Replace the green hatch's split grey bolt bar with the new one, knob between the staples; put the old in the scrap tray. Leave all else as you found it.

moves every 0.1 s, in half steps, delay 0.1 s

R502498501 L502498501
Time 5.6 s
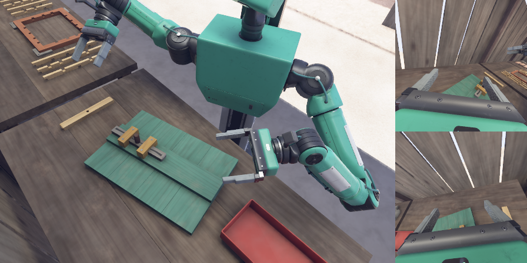C550 R417619414462554425423526558110e415622539 L517635341402516493490486599110e638690347

B496500500
B485499500
B471497500
B457495500
B447495500
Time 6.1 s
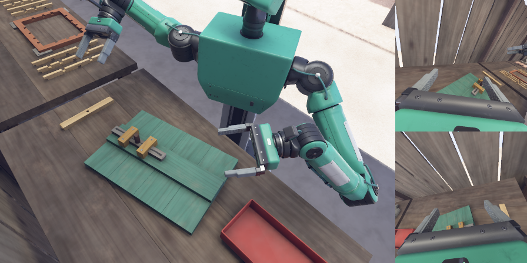C550 R420619421462554425423526558110e417622545 L520635348402516493490486599110e640690353

B442495500
B441494500
B444494500
B450495500
R501500498 B460496499
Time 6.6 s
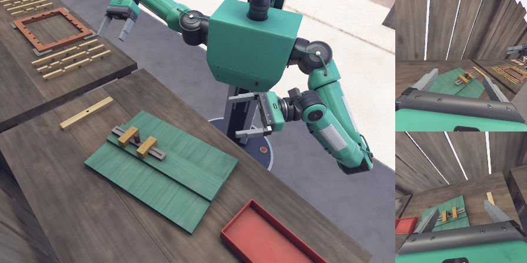C550 R429619452462554425423527558110e426622574 L529634379402516493490487599110e649690382

L503500499 B473498500
B487499500
hold
hold
hold
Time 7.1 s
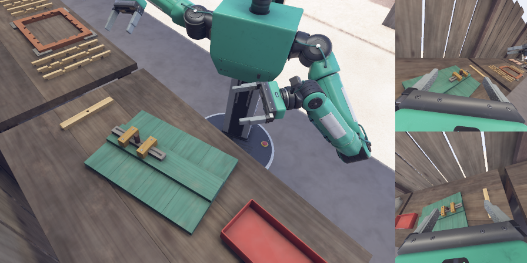C550 R432619461462554425423526558110e429622586 L532635388402516493490486599110e652690394

hold
hold
hold
hold
R491496487495498506460 L493502501501502498460
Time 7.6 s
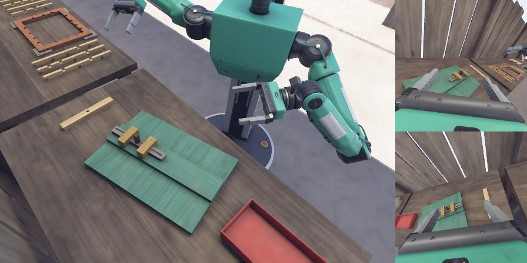C550 R432619461462554425423526558110e430622587 L532635388402516493490486599110e652690394

R477492474489494515460 L485506504502504496460
R466492460485490522460 L476512504503504495460
R460494450484488525472 L469516505503506495465
R460500445481484526500 L462518506503508493500
R464506445479482525500 L458520504504508491500
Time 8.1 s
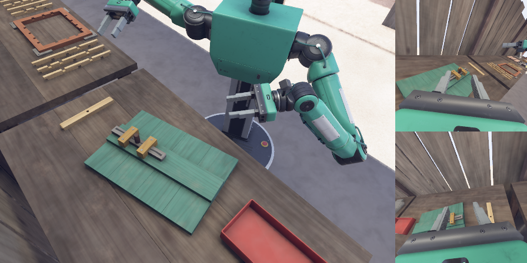C550 R424618451461538416415519549058e428623585 L526638389402520497494485599048e648690392

R471514449479480525500 L455522507502508490500
R478524449480476524500 L453522506502508490500
R484536450482472520500 L453524506502510487500
R490548455483472516500 L453524506502510487500
R499562460485468513500 L453524506501510489500
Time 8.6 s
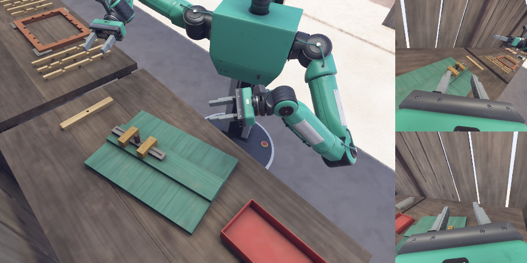C550 R416626437475515404404506526058e425626582 L512645390405530506501482598048e636689388

R508574464489464510500 L455522507501510489500
R516586470493464506500 L455524505499510488500
R523596475496464503500 L454524505497510488500
R526600482503464504500 L454524505497510488500
R530600483506462505500 L455522505497510488500
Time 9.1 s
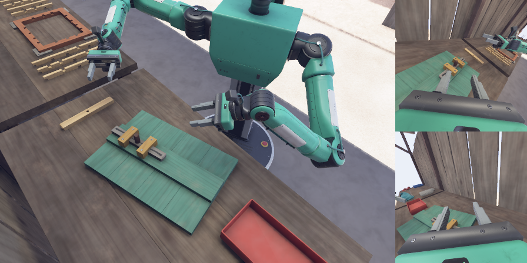C550 R419649428507507401400500493058e420635576 L499652391410541515508482598048e623686385

R532592484508464506500 L455522505496510489500
R527582484512466508500 L455522505496510489500
R523570484515468511500 L455524505496510489500
R521558483515468514500 L455522505494510488500
R519546483515470516500 L455524507494510488500
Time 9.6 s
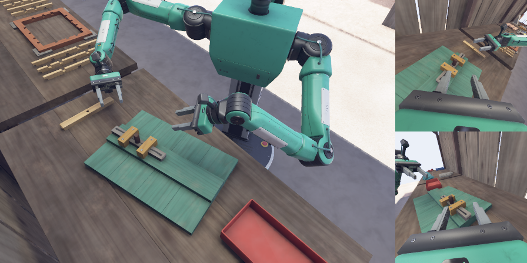C550 R426672424538519410408496461058e413636564 L485659392417551522516484597048e610681383

R516538481516472517500 L454522505492510489500
R514528480517472519500 L454522505492510489500
R511522481518474522500 L455522505492510489500
R509516482520476523500 L455522505491512491500
R507510481520478523500 L455522505491512491500
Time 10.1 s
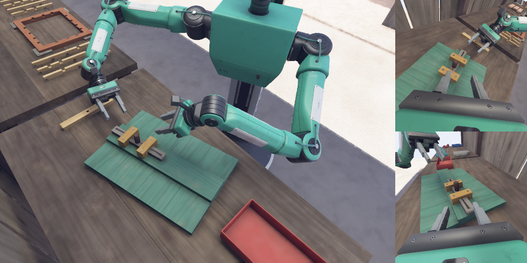C550 R429682418555541427423490437058e408643551 L472666393425561526525489596048e596676383

R505506480522478524500 L456522504489510490500
R504502482525480523500 L456522504488510492500
R502496481525482523500 L456520504490512493500
R502492481525484523500 L459520503490510493500
R501488483525486521500 L468516502489508495500
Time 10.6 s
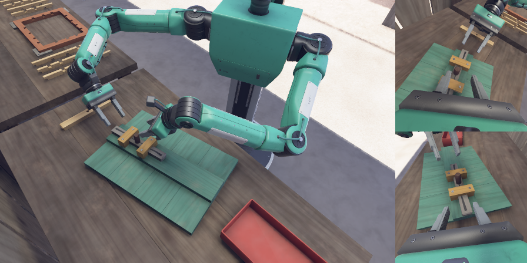C550 R429683413555567450439492421058e405646535 L459672394433569528535495594048e583670385

R501488485526488519500 L474512503493508497500
R502488487522490515500 L481508502495506497500
R502488492515494511500 L486506502495504497500
R501492498508498506500
R502496501
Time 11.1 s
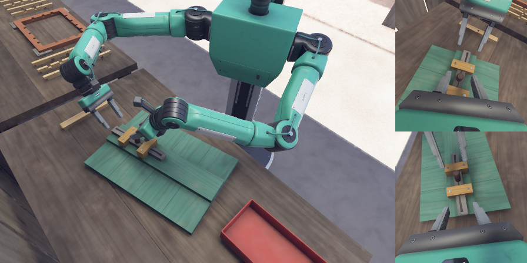C550 R429681409549582469446500416058e404645520 L453676394437573528540500591048e574666388

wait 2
L502498501
hold
R504496502
R505496503 L505496503
hold
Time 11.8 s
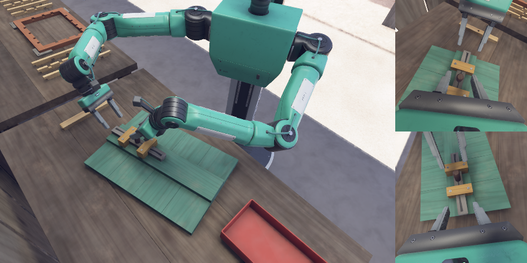C550 R429681409549582469446500416058e404645519 L453676394437573528540500592048e574666388

hold
hold
R505514498 L498514504
R509532495 L496530505499500502500
R512544494 L493542506
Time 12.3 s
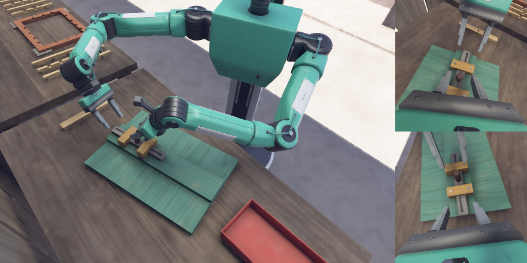C550 R429682409548582469446500416058e404645519 L453676395437573527540500592048e574667388

R512544494 L492542503e495530515
R512536494 L493536506
R509528495 L496526505
R507514499 L498512504
hold
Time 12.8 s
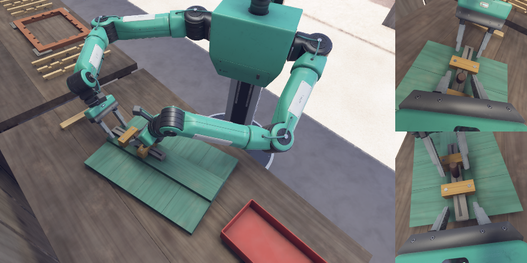C550 R431693407549582469447500415058e404649518 L450687395437573527540501592048e574673391

hold
R502496501499500502460 L504498502502500501460
R502496501499500502460 L502498501502500501460
R502498501500500500460 L503498499500500500463
R502498501500500500470
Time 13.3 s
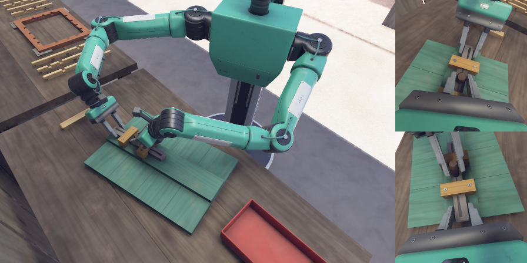C550 R432693407548582469447499415030e404649518 L450688396437572528540500592019e574673391

L504494502
L504482502
L502470501
L502464501
L504466502
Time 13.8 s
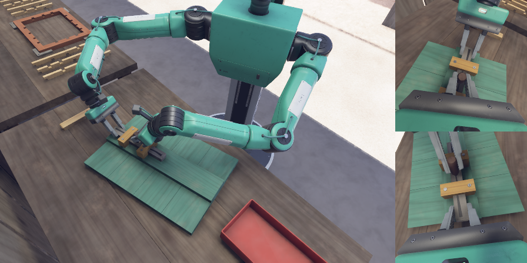C550 R432693407548582469447500415030e404649518 L450685396437572528540500592018e573671390

L504478502
hold
hold
R482498514 L504476502
R460498528 L507452503
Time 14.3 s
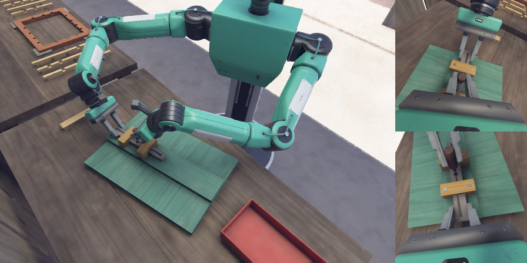C550 R432693407548582469447500415030e404649518 L450680396437572528540500592018e573669390

R438498541 L532440511500492500500
R426498549 L562440518500486500500
R423498550 L583448522499482502500
R422498552e501490531 L593456524500480500500
R421498551e501488527 L598464527501478498500e568508477
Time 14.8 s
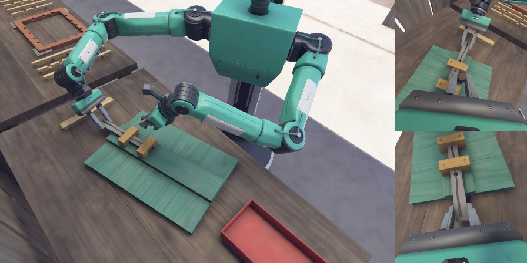C550 R415693418548582469447500415030e404648527 L461666399434572521531501595018e582665384

R421496551 L598466527500478500500
R424492548 L598470527500478500500
R433486543 L600470528501478498500
R460470528 L600472528503478499500
R488458512 L599472525502478501500
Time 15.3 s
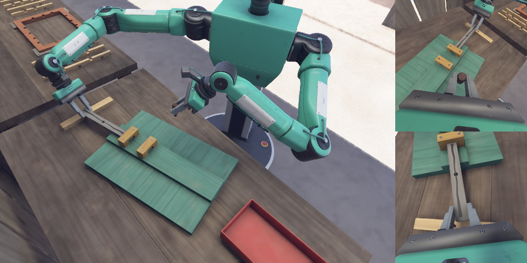C550 R394692431548582470447500415030e405645534 L487658406431572507511501599018e600665378

R501470503 L601472526500478500500
R503488499 L601470526500478500500
R503496499498500499500 L596472526501478498500
L590474525501480498500
L572480521501484498500
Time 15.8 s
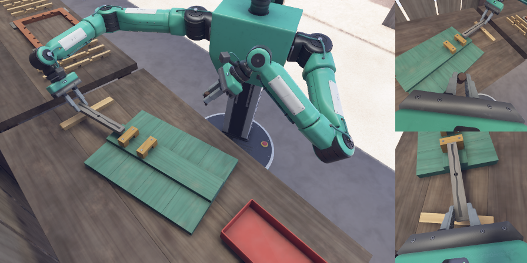C550 R392687432548582469447500415030e405644534 L513650412431572493490500600018e616661376

L551484513500490500500
L528492507500494500500
L512498503
hold
L502498501
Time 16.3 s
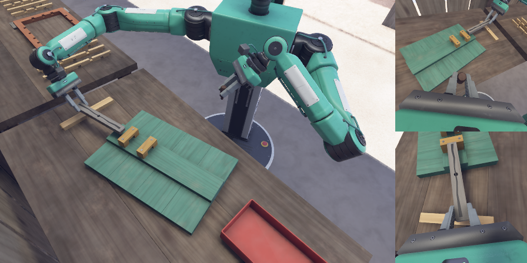C550 R392687433548582469447500415030e405644534 L524647416432572487481500598018e622658375

R504492500
R511474496
R524458487500502500500
R550452469500504500500
R573458453500506500500
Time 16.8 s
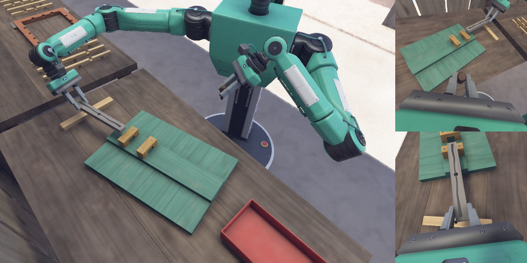C550 R395681430548582469445500416030e405644534 L524647415432572487481500598018e622658375

R585466443498506499500
R591474439499508497500e497496461
R594480438501508498500
R592482437500508500500
R592486437498508499500
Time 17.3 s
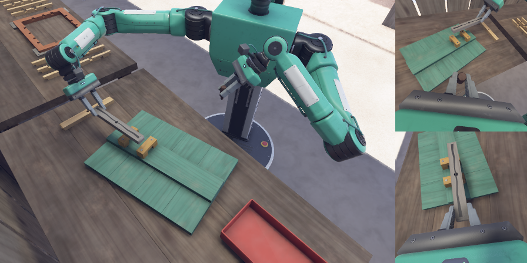C550 R418674413545582466440500420030e404643525 L524647415432572487481500598018e622658375

R592488437498508499500
R594490438498508499500
R594492438498506499500e507494430
R592492437501506498500e510496427
R592492437501508498500e515498423 Le499504502
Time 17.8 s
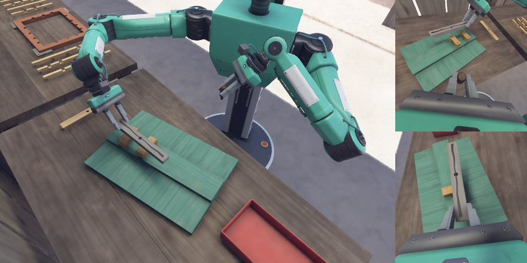C550 R442672396543582462434499425030e405643509 L524647415432572487481500598018e622658375

R594496438500508500500
R592496437498508499500
R592494437498508499500
R591496439500508500500
R592496437500508500500
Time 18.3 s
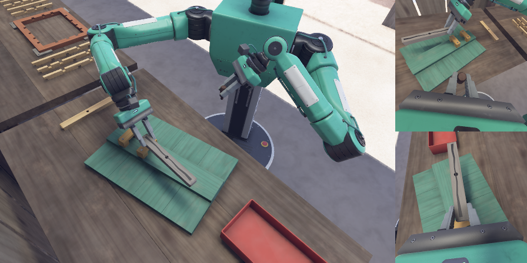C550 R467672378540582459428500430030e410642488 L524647415432572487481500598018e621658375

R592498437498508499500
R594500438498508499500e547488416
R591500439498508499500
R591500439500508500500
R592502437500508500500
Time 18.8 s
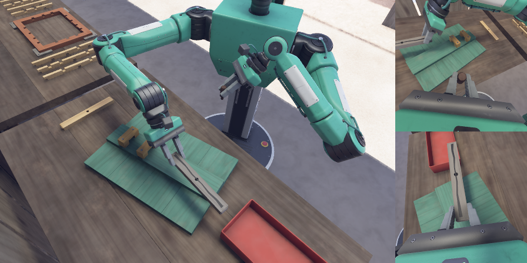C550 R492672360537582456423500436030e421640465 L524647415432572487481500598018e621658375

R592504437498508499500
R591506439498508499500
R589508438498508499500
R589512438498508499500
R589516438500508500500
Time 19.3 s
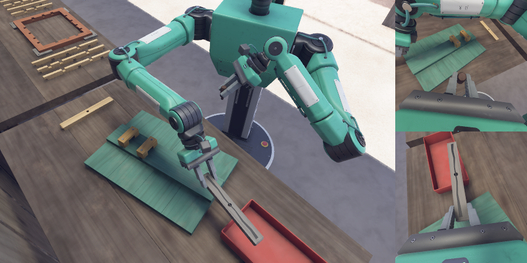C550 R516675342533582453419500442030e440638444 L525647415432572487481500598018e621658375

R586520439500508500500
R586524439498508499500
R583534442498508499500
R576548447498506499500
R566562454497506501500
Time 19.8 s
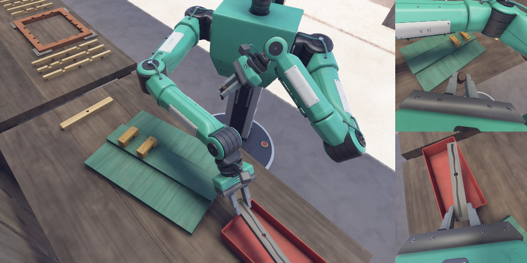C550 R540682325530582452415500448030e466640429 L525647415432572487481500598018e621658375

R540574472
R514578489498502499500
R496562498
R496540503
R498518504
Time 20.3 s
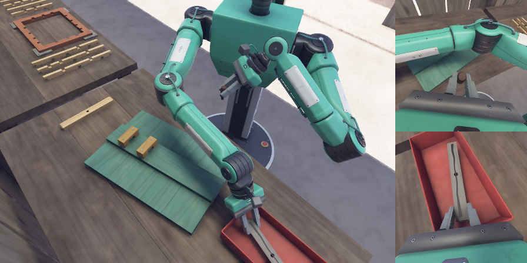C550 R547701319528582450413499450030e480650425 L525647415432572487481500598018e621658375

hold
R496500503502500501500
hold
R498500504
R498500504502500501517
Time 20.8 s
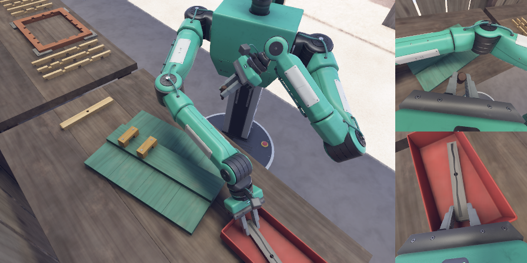C550 R547702319529582450414499450030e481651425 L525647415432572487481500598018e621658375

hold
hold
hold
R498492504
R498474504
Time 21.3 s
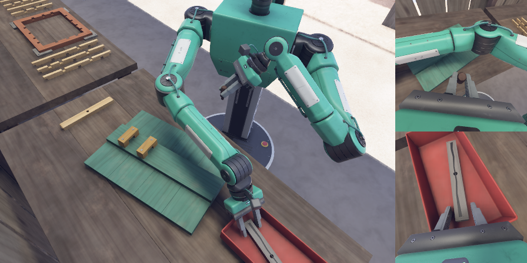C550 R547702320528582451414500450047e481651425 L525647415432572487481500598018e621658375

R497452505
R485430517500504500500
R468422534500510500500
R447436555500514500500
R433456570500516500500
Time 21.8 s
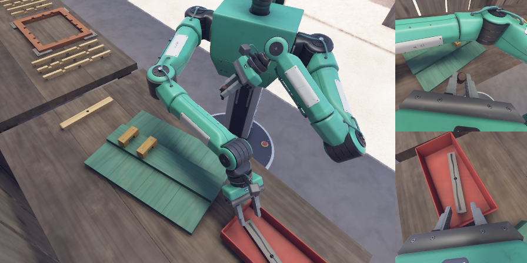C550 R543687324526582449411499454047e474643426 L525647415432572487481500598018e621658375

R424472577500518500500
R424480577500520500500
R423488578502520501500e413480552
R425492579502520501500e422480552
R422494580502520501500
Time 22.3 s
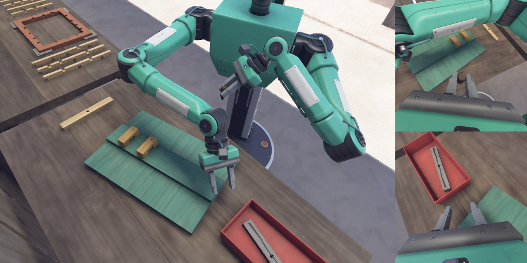C550 R522681344516582445404499471047e449636438 L525647415432572487481500598018e621658375

R423498578502520501500
R421498578500520500500
R422498580501520498500
R422500580503520499500
R422500580502520501500e444496571
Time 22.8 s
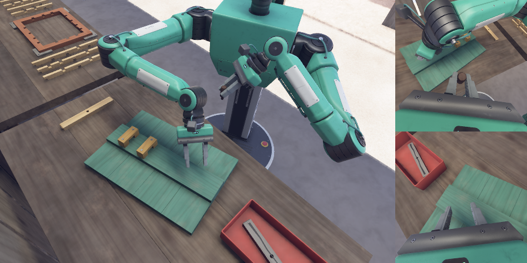C550 R502680365506582443401500489047e429634455 L525647415432572487481500598018e621658375

R422502580502520501500e446492576
R423500578502520501511
R423500578500522500500
R421500578500522500500
R423502578502520501500
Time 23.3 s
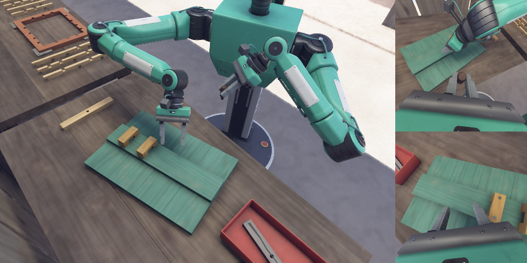C550 R480680387495582442400500509058e414634477 L525647415432572487481500598018e621658375

R425500579502520501500e469500589
R425500579502520501500e469498598
R426498578500520500500e478502598
R424500577500520500500e483506601
R423500578502520501500e489506603
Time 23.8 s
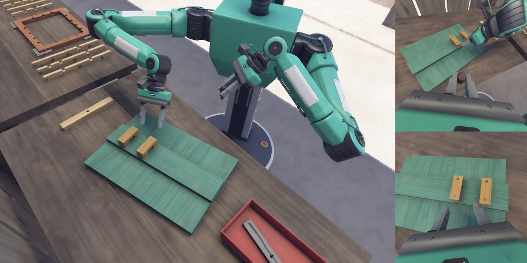C550 R460681408484582445404500528058e406634504 L524647415432572487481500598018e621658375

R425500579502520501500
R425504579500522500500
R426504578499520502500
R427508578501520503500
R427512578502520501500
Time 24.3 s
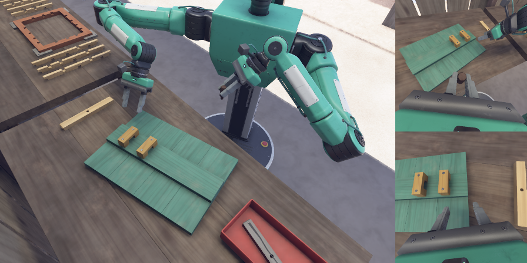C550 R438682430474582449411500545058e405637535 L524647415432572487481500598018e621658375

R428514577500520500500
R426518576500520500500
R426520576500520500500
R430524573500520500500
R437526567499518502500
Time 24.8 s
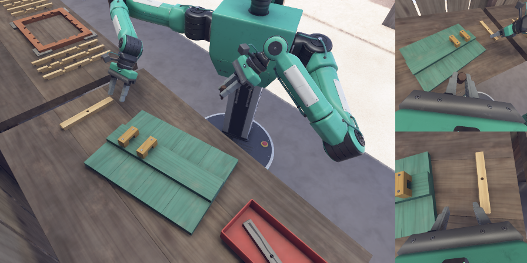C550 R418687451465582454421500561058e413640563 L524647415432572487481500598018e621658375

R453522553499514502500
R467514537500510500500
R482506520502506501500
hold
hold
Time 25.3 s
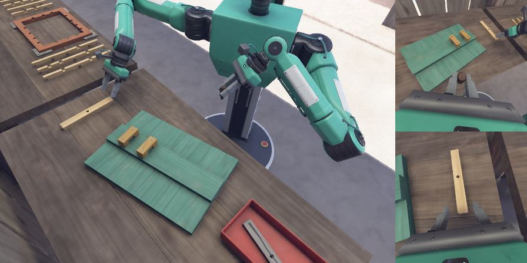C550 R408692462460582458427500569058e420639577 L524647415432572487481500598018e621658375

hold
R497510496
R494526490
R491534487498502499500
R490534489
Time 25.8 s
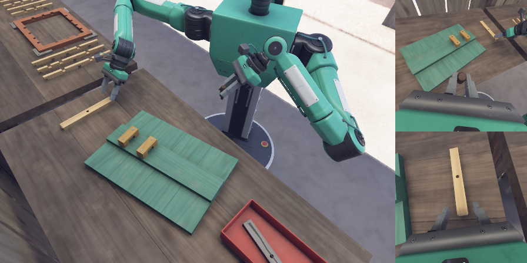C550 R407696460460582458427500569058e419639575 L524647415432572487481500598018e621658375

R493530492
R498522495
R499510497
hold
R502498501
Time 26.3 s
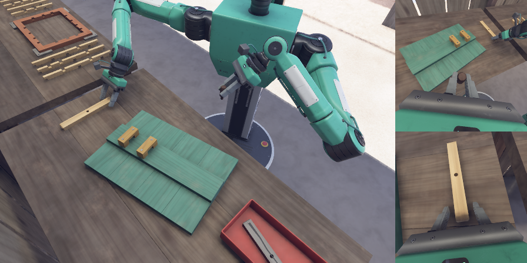C550 R405702458460582458428500569058e417639572 L524647415432572487481500598018e621658375

R504498502500500500460
R502498501500500500460
R502496501500500500460
R502496501500500500470
hold
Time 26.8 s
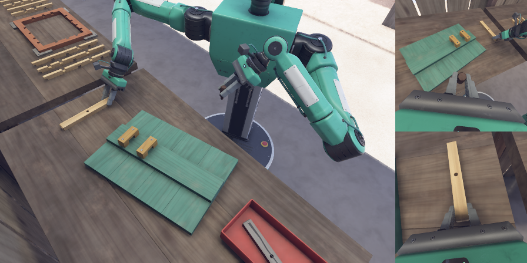C550 R405702458460582458428500569030e417639572 L524647415432572487481500598018e621658375

hold
R503474499500498500500
R501450498500494500500e505508509 Le502502501
R497440492499482502500
R494444484499472502500
R492456479499466502500
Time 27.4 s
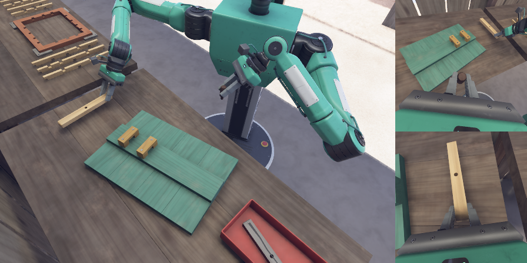C550 R404694457463582456423500564030e418640574 L524647415432572487481500598018e621658375

R491466478497464501500
R492478479497464501500
R493484481499464502500
R493488481499464502500
R492492480499464502500
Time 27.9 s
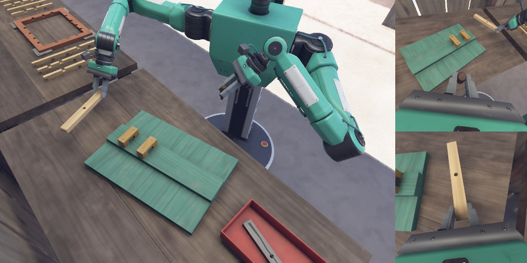C550 R402687451480582446407500536030e418640574 L524647415432572487481500598018e621658375

R493494481499466502500
R493494481499464502500 L500500500
R493496481499464502500 L480504495500506500500
R493496481499464502500 L456512490500512500500
R493496483499466502500 L431520483500516500500
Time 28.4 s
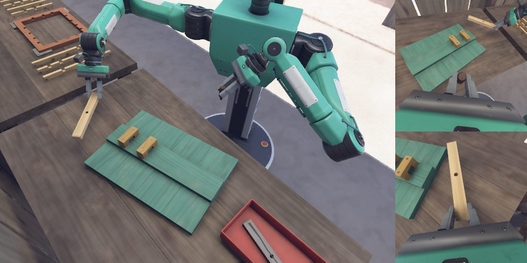C550 R399686446499582443400500502030e416639569 L523647415432572488483500599018e620659375

R493496483499466502500 L414524477500520500500
R493496483500464500500 L404528474500522500500
R493498483500464500500 L402528473499524502500
R494498484499464502500 L401528475499524502500
R494496484499464502500 L401528475499524502500
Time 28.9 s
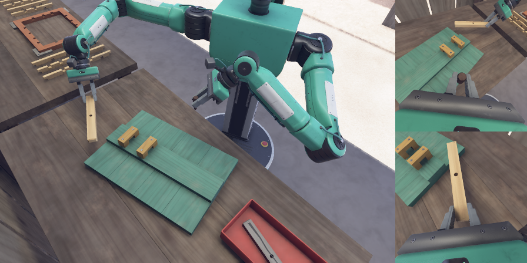C550 R397686441518582446405501469030e412639561 L499655409431573501502500600018e608664377

R493496486499464502500 L401528475499522502500
R493500486499464502500 L402528473499522502500
R493502486500464500500 L407528476499522502500
R492502485500466500500 L412528476499522502500
R492502485499466502500e487494443 L415530478499520502500e459498516
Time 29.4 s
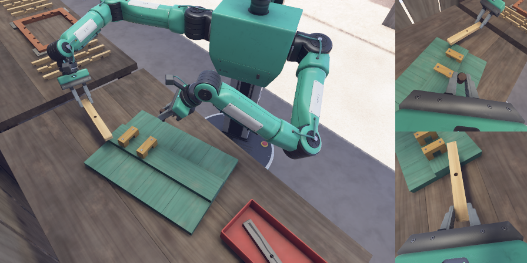C550 R394687437535582455421500438030e407639549 L472663402433573516524500597018e590666381

R493504488499466502500 L421532480499518502500e428500530
R493506488499468502500 L433538482500516500500e430510535
R495516491500472500500 L446546488500512500500
R498522495500484500500 L471548491499506502500
R501522498500494500500 L493540497
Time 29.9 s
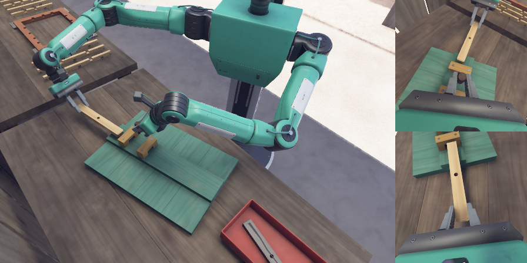C550 R391690433547582468444500417030e405637536 L451674396437572527539500592018e573666388

R502512501 L504522502
R504502502 L504504502500500500500
R502500501501500503500
hold
hold
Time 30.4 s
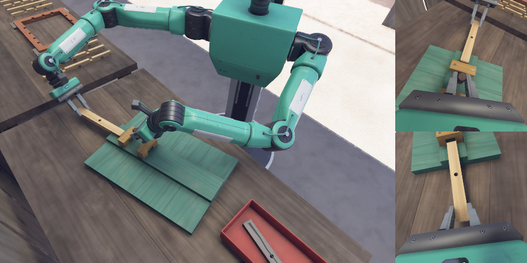C550 R391693433548582469446500416030e404638534 L450680396436572528540500592018e573669390

R504498502
R512498499
R521498492
R530498488 L504498502
R535498481
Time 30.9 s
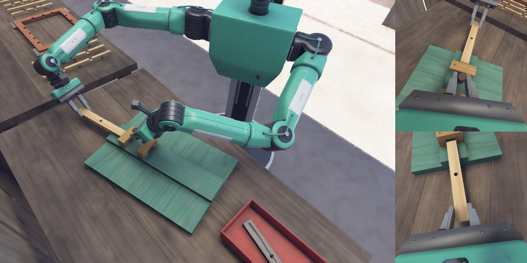C550 R393693432548582470446500416030e404638534 L450680396437572528540500592018e573669390

R546498473
R559498464498498499500
R562498463
R565498462
R567500461
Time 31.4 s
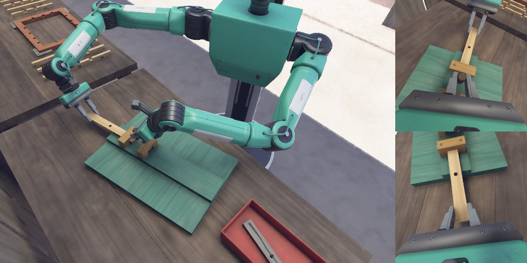C550 R404693425547583470447501415030e404638530 L450680396436572528540500592018e573669390

R566500463
R566500463
R565500462499500497500
R562500463
R558500466
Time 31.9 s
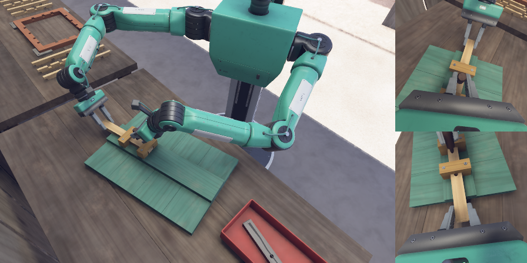C550 R421693414548583470447500415030e404638523 L450680396436572528540500592018e573669390

R550502473500500500500
R538502480
R523502489
R511502496500502500517
R504502500
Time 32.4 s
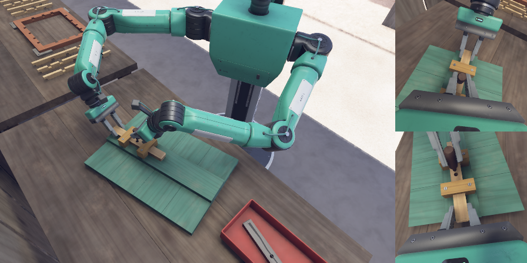C550 R431693407547583470447500415030e404638517 L450680396436572528540500592018e573669390

R503498499501500503500
hold
hold
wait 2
L502500501
L501504503
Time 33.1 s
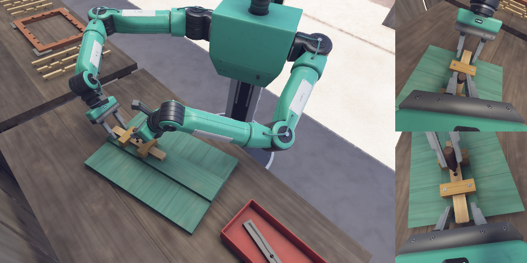C550 R432693407546584470446500416047e404638516 L450680396437572528540500592018e573669390

L501508503
L501508503
L504508502
R504498502 L504508502
L502508501
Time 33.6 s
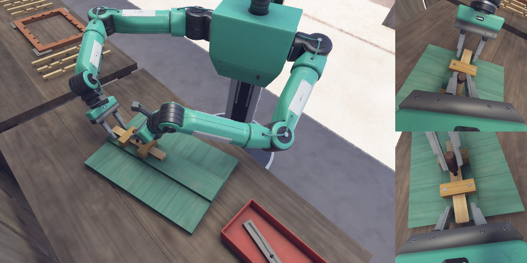C550 R432693407546583470446500416047e404638516 L450683396436572528540500592018e573670390

L502508501
L504508502
L504508500
L503508499
L502508501
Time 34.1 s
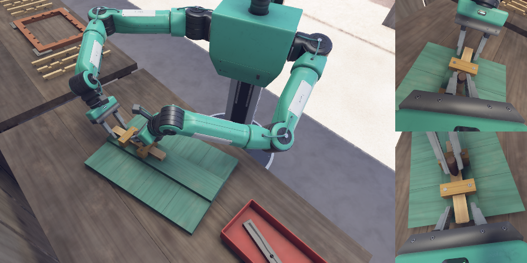C550 R432693407546583470446500416047e404638517 L450685396437572528540500592018e573672390

L502508501
L504508502
L504506502
hold
hold
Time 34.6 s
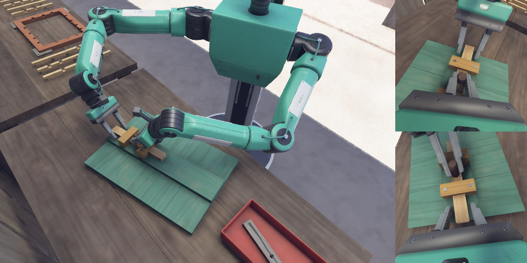C550 R432693407546583470446500416047e404638517 L450688396436572528540500592018e574673391

L502500501499500497530
hold
L502500501500500500500
hold
R501484503 L507484499
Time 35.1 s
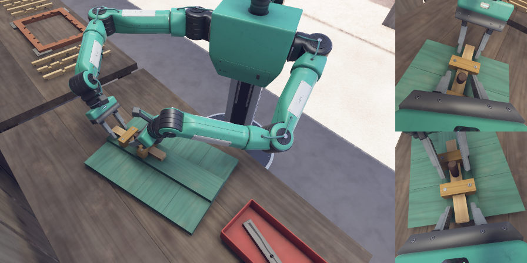C550 R432694407546583470446500416047e404638517 L450688396437573527540500592048e573673391

R495462506 L512462497
R480440515 L526438492
R462424528 L547424485
R444424538 L567424476
R433436543 L579436469e550486473
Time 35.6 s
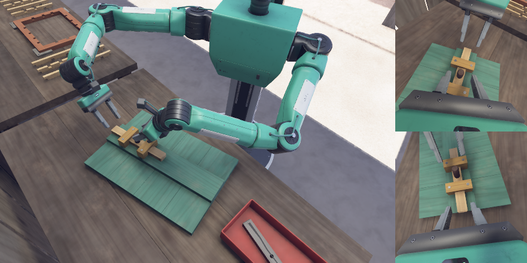C550 R425680411546583470446500416047e404636520 L457675393437573527540500592048e577668387

R436454542 L575454469
R448468535 L559470475
R469482523 L538482485
R489492510 L518492495
hold
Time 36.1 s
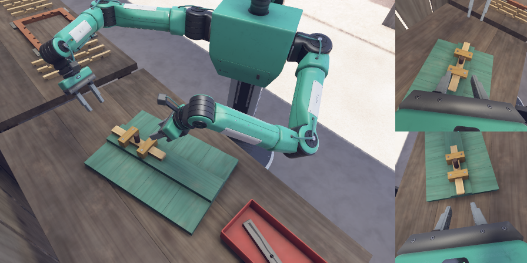C550 R412671420547583470446500416047e404635528 L472666386437573527540500592048e589665381

hold
hold
L504498502
hold
hold
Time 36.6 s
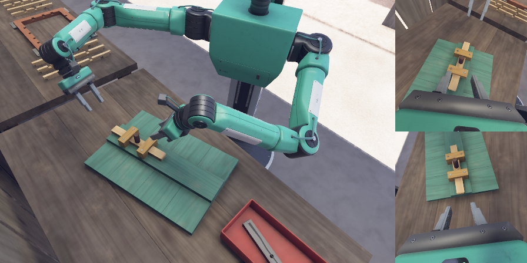C550 R412671420547583470446500416047e404635528 L472666386437573527540500592048e590665381

hold
hold
hold
hold
hold
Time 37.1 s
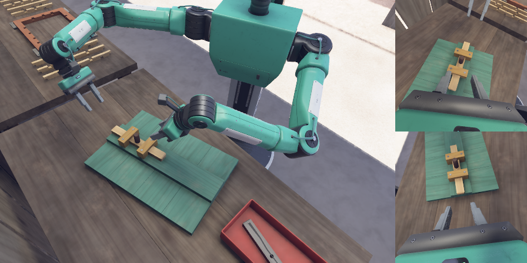C550 R412671420547583470446500416047e404635528 L472666386437573527540500592048e590665381

done
